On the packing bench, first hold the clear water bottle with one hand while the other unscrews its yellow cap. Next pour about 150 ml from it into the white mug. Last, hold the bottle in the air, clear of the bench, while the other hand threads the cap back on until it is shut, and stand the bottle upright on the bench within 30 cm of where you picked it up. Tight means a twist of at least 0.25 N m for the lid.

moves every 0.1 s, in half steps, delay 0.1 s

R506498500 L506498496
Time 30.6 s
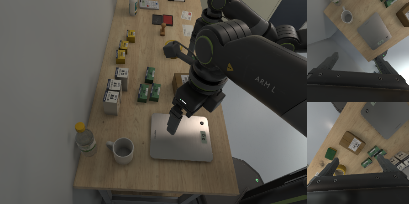C556 R562630406500600500428500431110e630601393 L535600310500600500572500569110e571528248

L504498496
L498502496502498502500
R504498498 L490508491502494506500
L481514489504490508500
L471522486505486510500
L461530486507482512500
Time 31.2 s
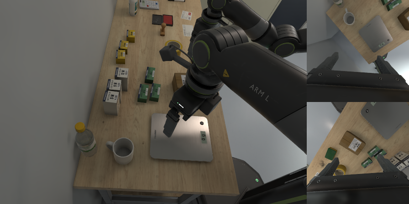C556 R563630406500600500428500431110e630601393 L532602309497600502569501572110e570533245

L455538487509480515500
L453544489509476517500e479580477
L450548491511470519500e481600477
L448554495513468519500
L450558499515466519500
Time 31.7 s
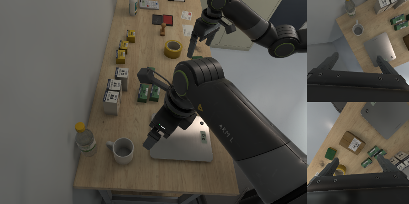C556 R562630406500600500428500431110e630601393 L519612307484598507554502584110e565553239

L452560505517464519500
L457560512517462517500
L463560518517462515500
L469558524519464515500
L474554527517466513500
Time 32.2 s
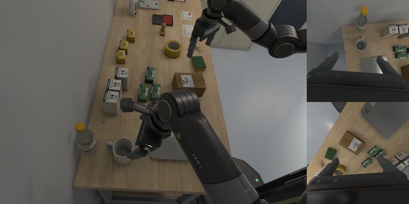C556 R562630406500600500428500431110e630601394 L503631309464592513520494598110e562585239

L482546527515468511500
L489538525514472509500
L493532522512476509500
L497524518510482507500
L499516514508488504500
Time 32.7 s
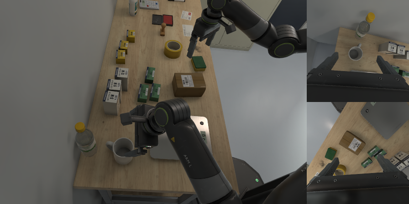C556 R562630406500600500428500431110e630601394 L498643315453587513495482598110e564609248

L502508508504492502500
hold
L502498500
hold
hold
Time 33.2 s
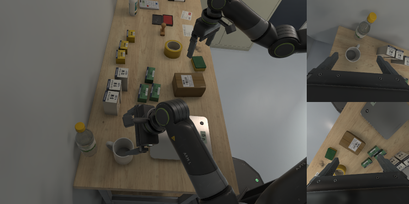C556 R562630406500600500428500431110e630601393 L497647318449585513486478597110e565614251

hold
hold
L506496498
L508494498
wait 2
L504498500500500502497
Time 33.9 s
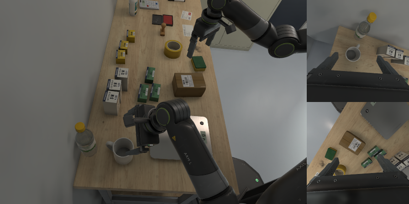C556 R562630406500600500428500431110e630601393 L497646318449585513487478597110e565614250

L500506506498498508500
L493512512493494512493
L489518517489492517500
L485524523487490521494
L482530527485486525500
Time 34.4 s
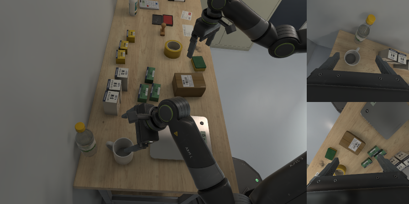C556 R562630406500600500428500431110e630601393 L495650321440580505484482597097e567622257

L482530527482486529494
L482532529480486531500
L482530529480486531494
L484530527482486529500
L487526525484486527497
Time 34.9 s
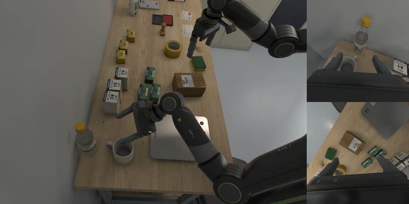C556 R562630406500600500428500431110e630601393 L489658328424564486476493597085e576642280

L489522523487490523500
L491518520487492519500
L493514514491494516500
L495508512493496512500
L500504506496498508500
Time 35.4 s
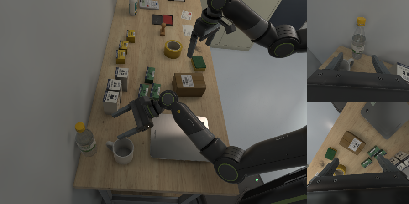C556 R562630406500600500428500431110e630601393 L485665334415545471467500594082e583648296

L504498502500498504497
L504498498500500500497
hold
L502496498500500500500
L504496500
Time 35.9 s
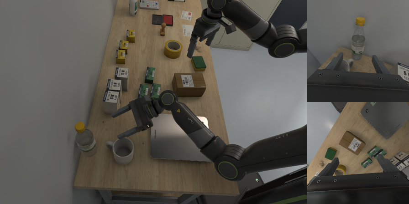C556 R562630406500600500428500431110e630601393 L485666334415542469466500594082e584649298

hold
hold
hold
L486506493
L469514488
L451522483
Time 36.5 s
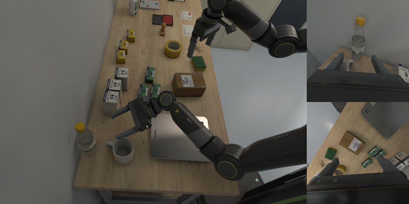C556 R563630406500600500428500431110e630601393 L482667333415542469466500594079e583648298

L441526479
L437528476
L439528477
L445526481
L453522481
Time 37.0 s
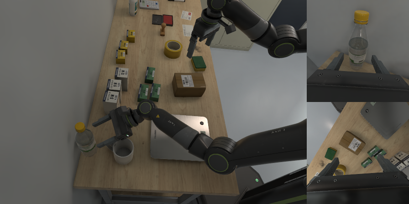C556 R562630406500600500428500431110e630601393 L467674328415542469466500594079e573641301

L463518486
L469512488
L476508491
L486504491
L498500494
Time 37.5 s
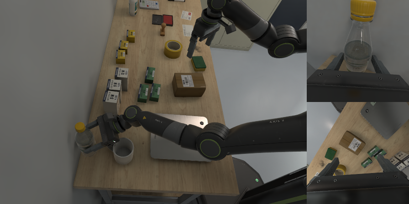C556 R562630406500600500428500431110e630601393 L455680324415542469466500594079e565632309

hold
hold
L506494498500500500460
L506494498500500500460
L506494500500500500460
hold
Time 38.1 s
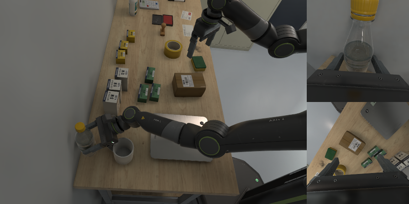C556 R562630406500600500428500431110e630601393 L454681324415542469466500594079e564631310

hold
L508494498500500500460
L508494498500500500490
L506494498500500500490
L506494498500500500490
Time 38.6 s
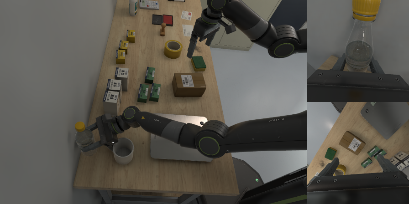C556 R562630406500600500428500431110e630601393 L454681324415542469466500594060e564631310

L506494498500500500490
hold
hold
hold
hold
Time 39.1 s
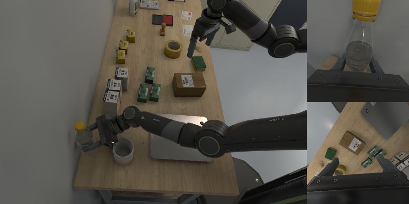C556 R562630406500600500428500431110e630601393 L454681324415543469466500594060e563631310

hold
hold
L508494498
L510492499
hold
hold
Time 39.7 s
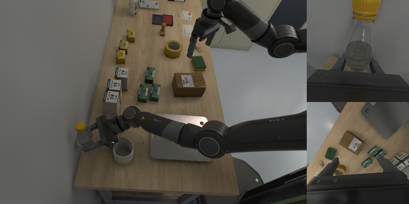C556 R562630406500600500428500431110e630601393 L454681324415542469466500594060e564631309

hold
R506496500500508500500 L508470498
R504496502500516500495 L512446501
R504492504500522500500 L516424503500502502500
R504490504502526502491 L522412507500504502500
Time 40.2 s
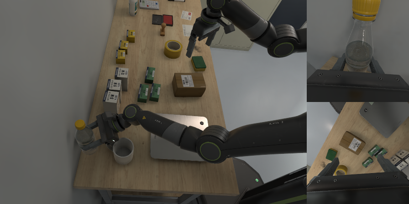C556 R562630406501600500424500435110e630601394 L455676324415543469466500594060e565633305

R502490506502532502500 L535404522500510502500
R502490506500536500496 L550410539500518502500
R502490508500536500500 L563432556500526502500
R502488508500538500496 L572456570500534502500
R502488508500538500500 L578478575500538502500
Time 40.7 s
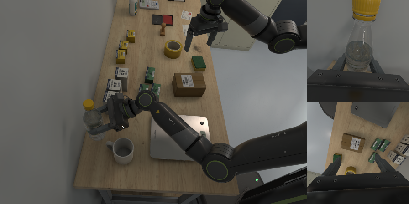C556 R561627408500600500408501461097e629597395 L466655333412543481479500598060e570639294

R502488508502536500497 L578490577500538502500
R502490506502536502500 L578494577500538502500
R502488504500538502496 L578496577500540502500
R502488506500538500500 L580496579500540502500
R504488508500536500496 L582494579502540500500
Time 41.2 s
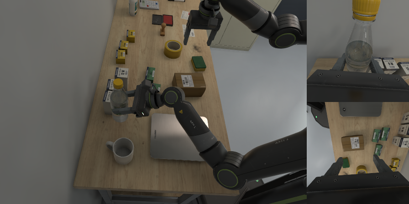C556 R559625410501600501400501493086e628593397 L484653351410543510511500599060e582648292

R504488506500536502500 L582494577502540500500
R504488506500538502496 L582494577500538502500
R504486506500538500500 L584496577500538502500
R504486506500536500496 L584496577502540500500
R504488506500536502500 L584496577502540500500
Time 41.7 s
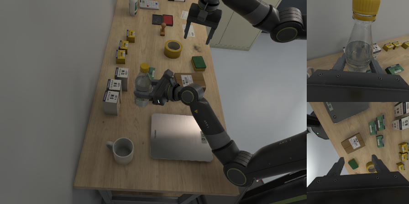C556 R558622412501600500405501532078e628588399 L507653375421543544549500587060e594654296

R504486506502538502497 L586494575500540500500
R504486506502538500500 L586494575500540500500
R504488504500536500496 L586494575502540500500
R504486504500536502500 L588494575502540502500
R506486504500538502496 L586494573502538502500
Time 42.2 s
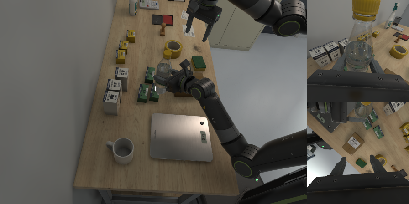C556 R557619414501600501423500563067e627583400 L529653395443543570577500563060e604657304

R506486504500536500500 L584496571502536500500
R506488504500532500500 L578496567500536500500
R506490504500528502500 L569496556500532500500
R506490502500524502497 L558494545502526500500
R508492500500518500500 L548494535502520500500
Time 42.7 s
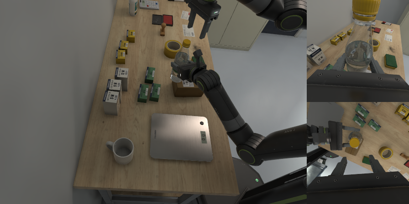C556 R556616416500600500447500585063e627579401 L549653413468543585594500535060e611657314

R508494500500512500500 L537494526500514500500
L521496515500508500500
R508496498500502502500
hold
R508498496500500500500
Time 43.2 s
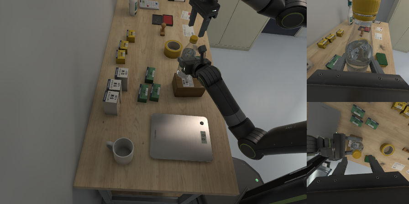C556 R556615417500600500456500590060e627577402 L556653420478543588597500524060e613657319

hold
hold
hold
hold
hold
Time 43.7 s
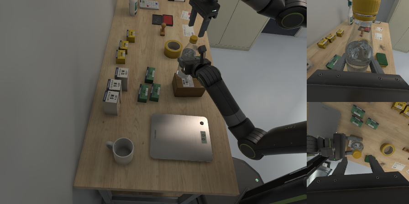C556 R556615416500600500456500590060e627577402 L556653419478543588597500524060e613657319

L502498500
hold
hold
R510502499500500500495
R510514499
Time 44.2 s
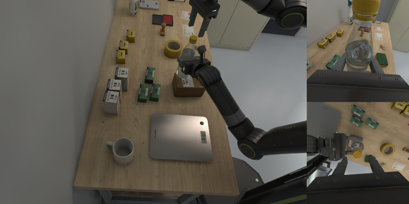C556 R556615416500600500456500590060e627577402 L556653420478543588597500524060e612657319

R510526497500500500488
R510534497
R510536497500500502493
R510528497
R508518498
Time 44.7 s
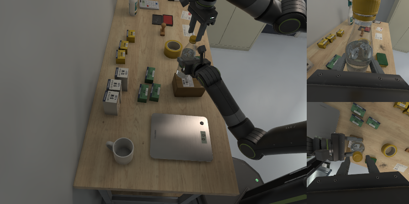C556 R557621416500600500456500590045e627583401 L556653420478543588597500524060e612657319

R508508498
hold
hold
R508498496500500500460
R508498498500500500460
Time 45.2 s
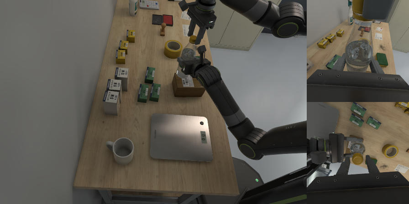C556 R557625416500600500456500590045e628586401 L556653420478543588597500524060e612657319

R508498498500500500460
R508498498500500500460
R508498498500500500469
hold
hold
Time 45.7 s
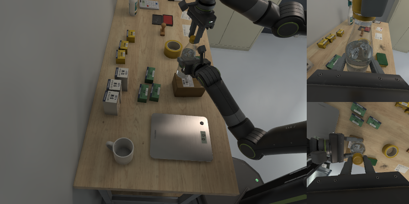C556 R557625416500600500456500590030e628585401 L556653420478543588597500524060e612657319

hold
hold
hold
hold
R508498498500486500500
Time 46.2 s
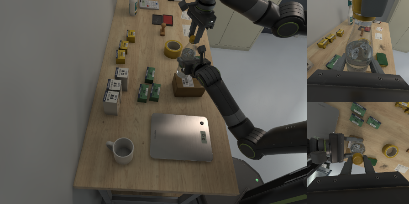C556 R557625416500600500456500590030e628585401 L556653420478543588597500524060e612657319

R508498498500470500500
R508498498500448500500 L504496500502502500500
R508498498500430500500
R508496496500410500500 L504496498
R508496496500396500500
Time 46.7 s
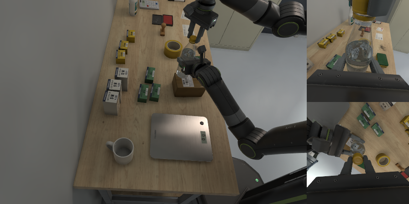C556 R557625416500600500428500569030e628585401 L556653420477543588597500525060e613657319

R510496497500392500500
R510496499500392500500
R510498499500392498500 L504498500500502500500
R510496499500392498500
R510496499500392498500
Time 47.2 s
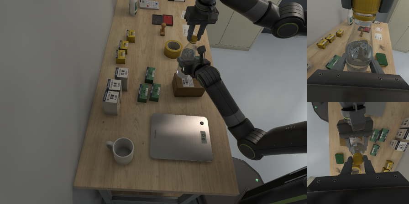C556 R556625416499600500406499467030e628586401 L556653420479542588597500523060e612657318

R510496499500392498500
R510496499502392498500
R512496499502392498500
R512496499502392498500 L504498498
R510496501502392498500
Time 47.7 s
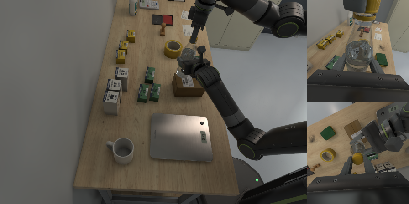C556 R556624416499600499469499405030e628586401 L556653420479542588597500523060e612657318

R510496501502392498500
R510496501502394500500
R510496501504394500500
R510496501504392500500
R508496500502392500500
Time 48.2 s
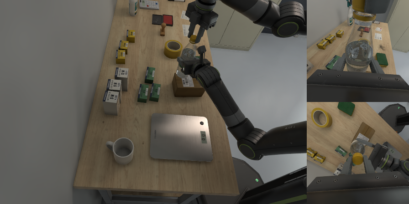C556 R557624416500600499573499431030e628585401 L556653420479542588597501523060e612657318

R508496500502392500500
R508494500502392502500
R508494500502392502500
R508496500502392502500
R508496500500394502500
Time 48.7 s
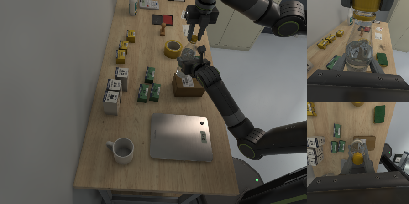C556 R557624416501600500597500526030e627585401 L556653420479542588597501523060e612657318

R508496500500404502500
R508494498500420500500
R508488498500454500500
R506478498500484500500
R508470498
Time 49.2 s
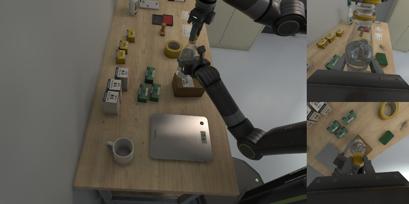C556 R557622416500600500559500581030e627584401 L556653420479543588597500523060e612657318

R510466499
R508468498 L504496498500498500500
R508474498
R508484498
hold
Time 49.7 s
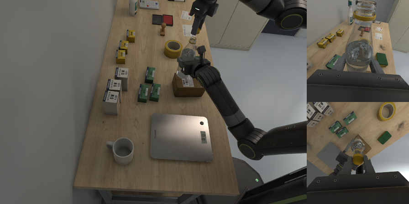C556 R557615416501600500558500581030e627578402 L556653420478543588597500524060e612657318

L504496500
hold
hold
R510498497
L499494490502498500500
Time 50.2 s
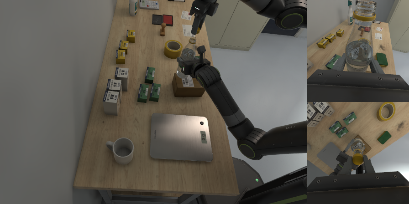C556 R557615416501600500558500581030e627578402 L556653420478543588597500524060e612657318

L490494471502496498500
L481496451502492496500
L472496434502490494500
L464498420503486490500
L459496410505484490500
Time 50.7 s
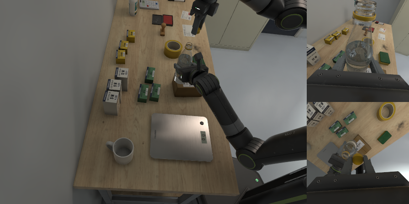C556 R557615416501600500558500581030e627578401 L550653408475542587595495530060e609658309

L455496405505484490500
L455496403505484490500
L455496403505484488500
L455500403505484486500
L455504403507484484500
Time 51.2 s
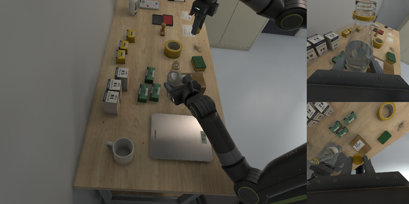C556 R557615416501600500558500581030e627578402 L538653381466542584588483544060e599655282

L457508403509486480500
L459512406509488476500
L463518412512490473500
L470524424514494469500
L476528437516496467500
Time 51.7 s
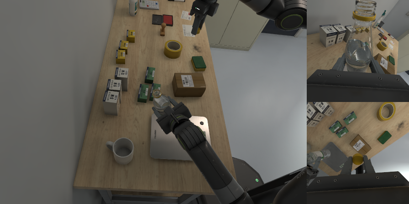C556 R557615416501600500558500581030e627578402 L527657358466542584578462551060e590640252

L479528447518498467500
L483526453518500469500
L486524457516500467500
L492524465516498467500
L497522476518498469500
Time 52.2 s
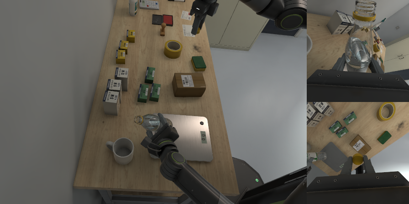C556 R557615416501600500558500581030e627578402 L520666342478537590558430542060e588632244

L503518488518500469500
L506514496516500471500
L508514500513500475500
L508512502513500477500
L508510502511500479500
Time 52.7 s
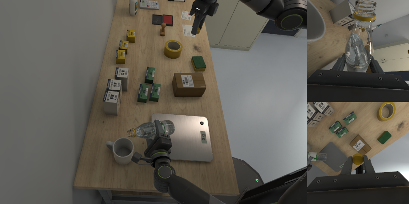C556 R557615416501600500558500581030e627578402 L520672339486527595537412530060e588635248

L508508502509500482500
L506504500509500486500
L506502500507500488500
L506502500505500490500
hold
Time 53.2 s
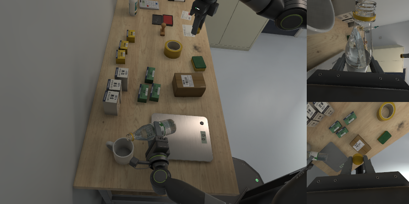C556 R557615416501600500558500581030e627578402 L521675340490521597524406523060e588638252

hold
L504496500
hold
hold
hold
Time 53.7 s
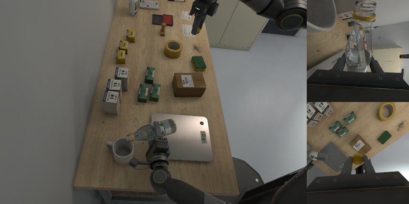C556 R557615416501600500558500581030e627578402 L521675340490521597522405523060e588638252

hold
hold
hold
hold
L504496500504500494500
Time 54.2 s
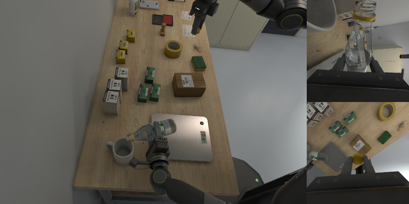C556 R557615416501600500558500581030e627578402 L521675340490521597523405523060e588638252

L506496500507500488500
L506496500507500488500
L506496500507500488500
L506496500507500486500
L506496500507500488500
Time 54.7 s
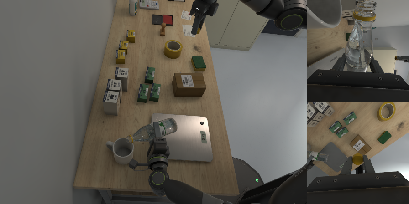C556 R557615416501600500558500581030e627578402 L521675340492516598513402517060e587639254

L504494500507500490500
L504492500504500492500
L504492500502500494500
L504492500502500496500
hold
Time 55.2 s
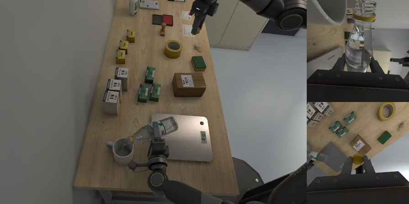C556 R557615416501600500558500581030e627578402 L521675340493513599505401513060e587639255

L504494500502500498500
hold
L504496500502500498500
hold
L504494500502500498500
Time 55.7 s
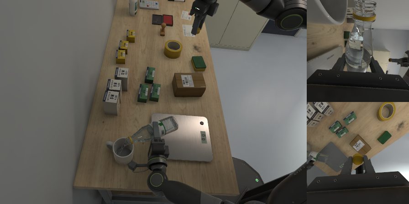C556 R557615416501600500558500581030e627578402 L522675340493512599504401512060e587640255

hold
L504494500502500498500
L504494500
L504494500500500498500
L504494498500500498500
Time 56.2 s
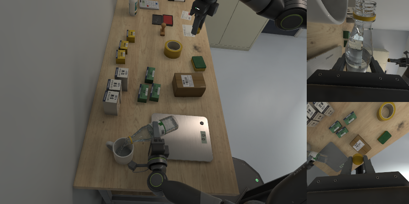C556 R557615416501600500558500581030e627578402 L522674340493511599502401511060e587640255

L504494498502500498500
hold
L504494500502500498500
hold
L504494500502500498500
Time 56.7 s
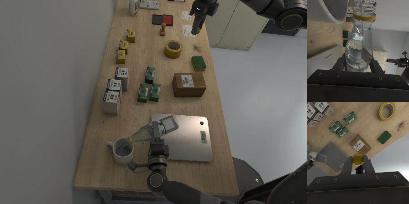C556 R557615416501600500558500581030e627578402 L522674340494510599500400510060e587640255

L504492500
L502494500500500498500
L502494498500500496500
hold
L504494500502500498500
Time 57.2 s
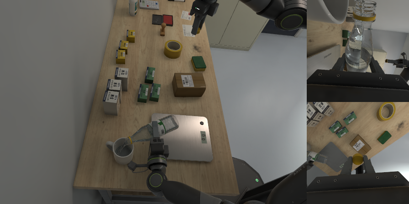C556 R557615416501600500558500581030e627578402 L521673340494509599498400509060e587639255

hold
L504494500502498498500
hold
L504494498502500498500
hold
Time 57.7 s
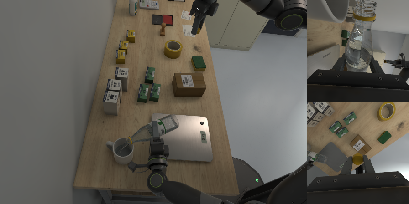C556 R557615416501600500558500581030e627578402 L522673340493508599496400508060e587640255

L504500500498500504500
L504504500495500510500
L504504500493500514500
L504502500491500516500
L504500500491500518500
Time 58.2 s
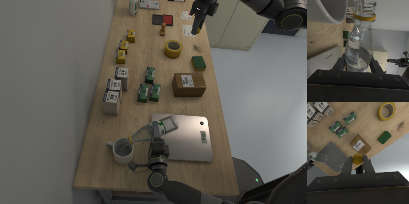C556 R557615416501600500558500581030e627578402 L522674340493511599503401512060e587639255

L502500498491500518500
L502496498493500516500
L502492498495500512500
L502492498498500506500
hold
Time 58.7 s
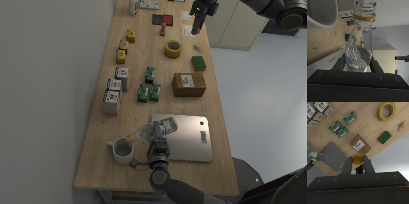C556 R557615416501600500558500581030e627578402 L521674340491517598516403519060e588638253

L504496500
hold
hold
hold
hold
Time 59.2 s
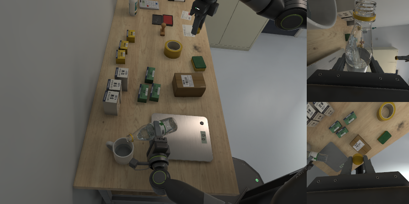C556 R557615416501600500558500581030e627578402 L521674340491517598516403519060e587638253

hold
hold
hold
hold
hold
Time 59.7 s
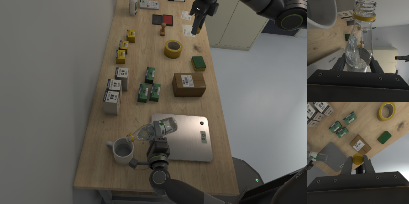C556 R557615416501600500558500581030e627578402 L521674340491517598516403519060e587638253

hold
hold
hold
L502494498496500506500
L502490498493500514500
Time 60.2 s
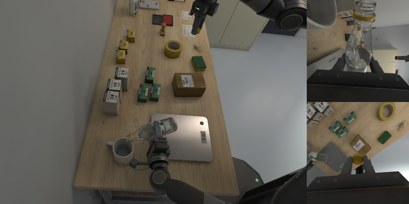C556 R557615416501600500558500581030e627578402 L521674340491518598517403519060e587638253

L500486498491500520500
L500486498489500523500
L498482496486500527500
L498480496484500529500
L500480500484500531500
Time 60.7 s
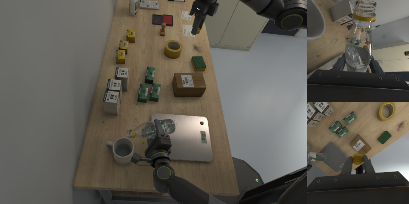C556 R557615416501600500558500581030e627578402 L520671339486527595537412530060e587635248

L502478504484500531500
L505476512484500531500
L511474523484502533500
L518470533482502533500
L522466543484500531500
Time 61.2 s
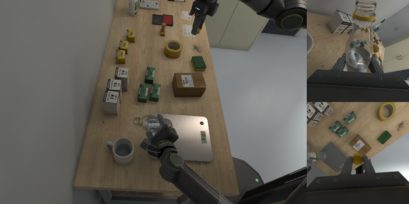C556 R557615416501600500558500581030e627578402 L521665343476537590561434543060e588632244

L523464547484500531500
L527466552484502531500
L532468564486504533500
L538468576486506533500
L543472585488508529500
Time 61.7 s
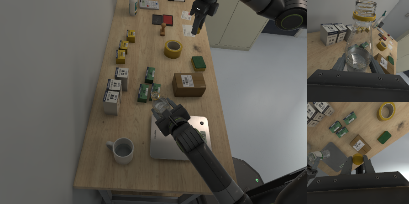C556 R557615416501600500558500581030e627578402 L526658356467542585577460550060e590639251

L547478591491510526500
L549486595493514520500
L551490595493516518500
L551492595495516514500
L551494595495516512500
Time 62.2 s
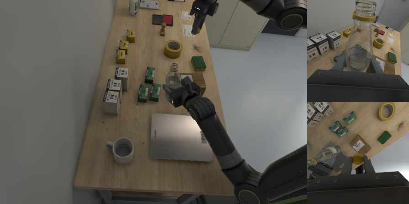C556 R557615416501600500558500581030e627578402 L539653384467542584589485543060e598654279

L551496593495516512500
L549496589497516510500
L546496579497514510500
L540496568498512508500
L533496556500510506500
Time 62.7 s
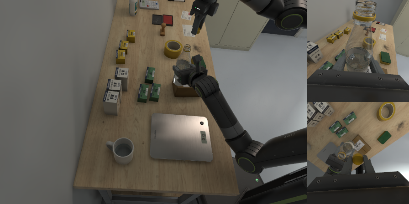C556 R557615416501600500558500581030e627578402 L551653409475542587595495530060e608658307

L527496546500508506500
L522496535500506504500
L517498525498506502500
L511498513
hold
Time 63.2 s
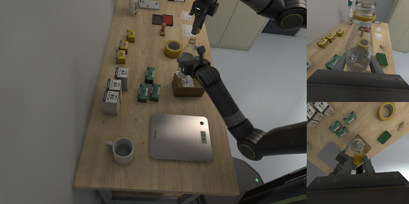C556 R557615416501600500558500581030e627578401 L556653419479542588597499524060e612657318

L504496498
hold
hold
hold
R508514498
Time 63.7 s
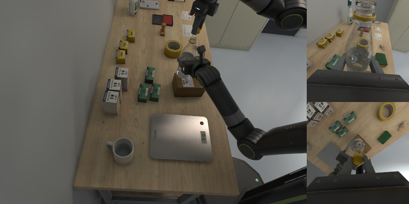C556 R557615416501600500558500581030e627578401 L556653420479543588597499524060e612656318

R508528498
R508530498
R506524498
R506520498
R508514498
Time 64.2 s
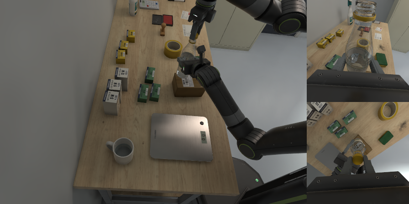C556 R557622416501600500558500581030e627582401 L556653420479543588597499524060e612656318

R508512496
R508510498
R508506498
R508502498500504502500 L504496500502500500500
R508502498500522502500
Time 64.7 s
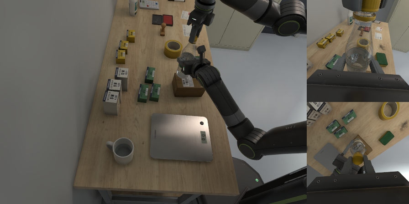C556 R557624416501600500559499581030e627584401 L556653420479543588597500524060e612656319

R508500498500546502500
R506500498500572502500
R506500498500590502500
R506500498500598502500
R506502498500602502500
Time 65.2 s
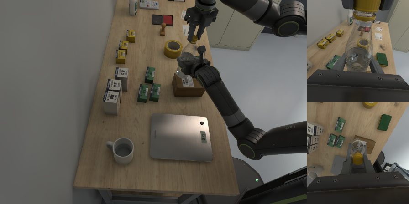C556 R557624416501600500594500534030e627585401 L556653420479542588597500523060e612657318

R506502498500602502500
R504500498502600502500
R504500500502600502500
R504502500502602502500
R506502500502602502500
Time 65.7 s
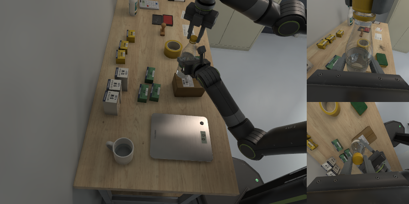C556 R556625416501600499583499444030e627584401 L556653420479542588597500523060e612657318

R506502500502600502500
R506502500502600502500
R506502502502602500500
R506502502502602500500
R508500500504600500500
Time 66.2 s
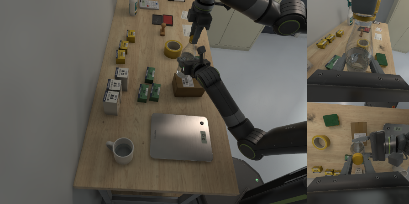C556 R556625416501600499503499400030e627583401 L556653420479542588597499523060e612657318

R508502500504600500500
R508502500502602500500
R510502501502602500500
R510502501502600500500
R510502501502600498500
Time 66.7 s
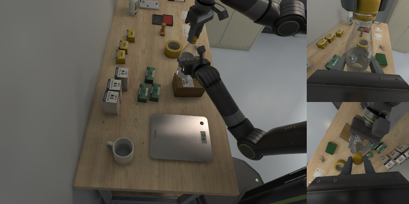C556 R556625416500600499421499439030e627584401 L556653420479542588597499523060e612657318

R510500501502602498500
R510500501502602498500
R510502499502600498500
R510502499502592498500
R510502499502582500500
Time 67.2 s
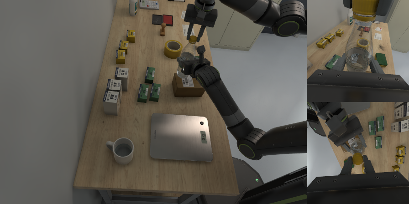C556 R556625416500600500404500528030e627584401 L556653420479543588597499523060e612656318

R510500499500564500500
R510500499500546500500
R510500499500526500500
hold
hold
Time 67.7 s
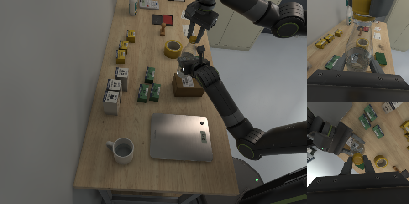C556 R557625416500600500423500563030e628586401 L556653420481543588598499521060e611656318

R508502498500506498532
hold
hold
hold
hold
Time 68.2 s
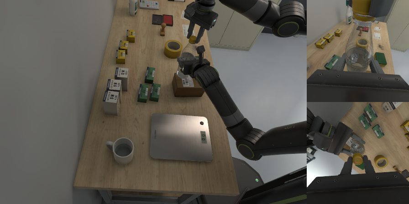C556 R556625416500600500423500564032e627585401 L556653420481543588598499521060e611656318

hold
L506498498500498500500
L504498498
hold
hold
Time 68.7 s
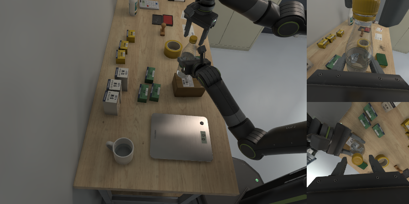C556 R557626416501600500424500565062e627585401 L556653420478542588597499524060e612657318

hold
R508480498
R508462498 L502498498
R508454498 L493496490500496502500
R508460498 L481496477500490500500
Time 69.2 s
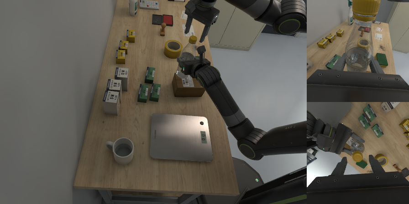C556 R557621416500600500424500565062e627582401 L555653419478542588597499525060e612657318

R508468498 L468496462500486500500
R508478498 L457496451500482502500
R508488498 L445498441500476502500
L434498430500470500500
L426496422502468500500
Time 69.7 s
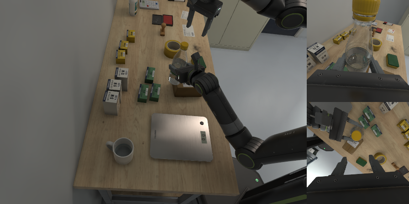C556 R556614416501600500424500566062e627577402 L543653406463543582591500541060e608658310

L425496418502466500500
L425496416500466502500
L425496416500466502500
L425496418500466500500
L425496416500466500500
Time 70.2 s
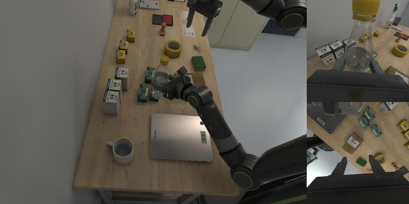C556 R556614416501600500424500565062e627578402 L524653386441542569576499565060e599656293

L425502416500466502500
L429510418500466502500
L438526426500470500500
L447544437500474500500
R510498499 L466560456498482500500
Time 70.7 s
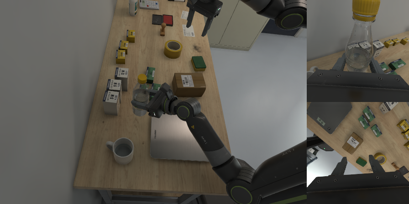C556 R556615416501600500424500565062e627578402 L502658362422542546551499586060e591651281

L482566473498490500500
L495564488500494500500
L502556496
L504546498
L504536498
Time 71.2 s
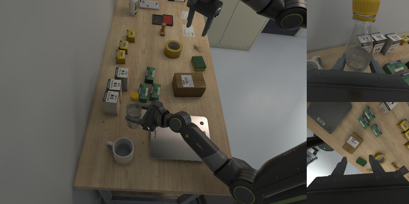C556 R557614416501600500424500566062e627578402 L498675356419542540544499590060e594653281

L504526500
L504516500
L504506500
hold
hold
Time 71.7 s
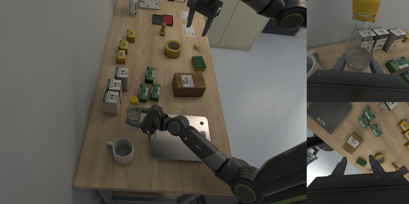C556 R557614416501600500424500565062e627578402 L498680356419542540544500590060e596654283

hold
hold
hold
L504502500498500500530
hold
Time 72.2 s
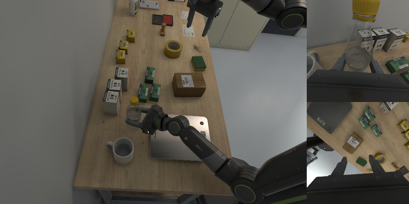C556 R557614416501600500424500565062e627578402 L498680356419542540544500590060e596654283

hold
hold
hold
hold
hold
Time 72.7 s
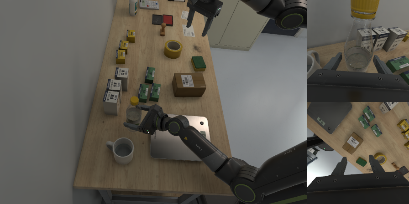C556 R557615416501600500424500566062e627578402 L498681356419543540544500590090e596654283

hold
L510492495
L525486487
L539478480
L552472475
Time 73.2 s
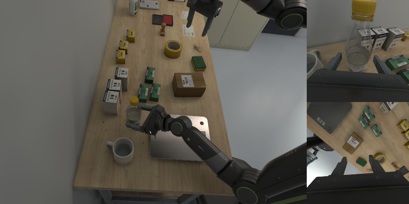C556 R556615416501600500424500565062e627578402 L501679355419543540544500590090e597654281

L560468471
L564466470
L560468469
L552472475
L541478480
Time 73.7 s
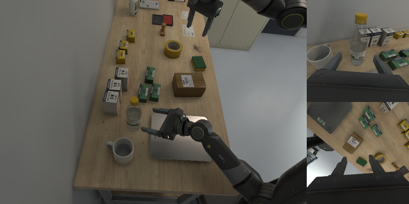C556 R557614416501600500424500565062e627578402 L516671347419543540544500590090e608655270

L531482486
L521488491
L510494497
hold
hold
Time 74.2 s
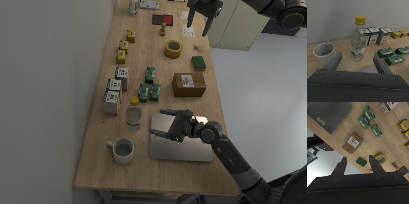C556 R557614416501600500424500565062e627577402 L522668344419543540544500590090e614655266

hold
hold
hold
hold
hold
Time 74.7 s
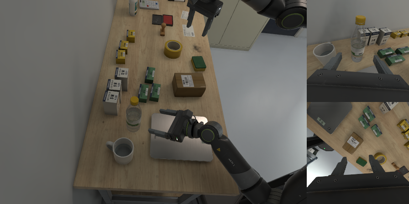C556 R557614416501600500424500565062e627577402 L522668344419543540544500590090e614655266

hold
hold
hold
hold
hold
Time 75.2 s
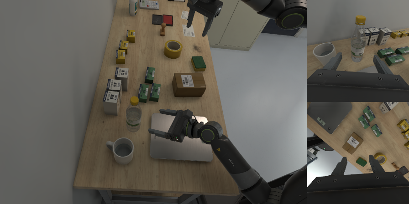C556 R557614416501600500424500565062e627577402 L522668344419543540544500590090e614655266

hold
hold
hold
hold
hold
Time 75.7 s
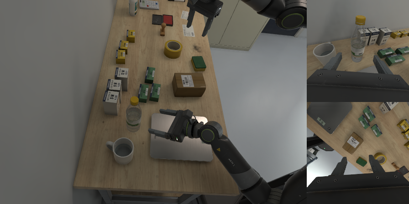C556 R557614416501600500424500565062e627577402 L522668344419543540544500590090e614655266

done
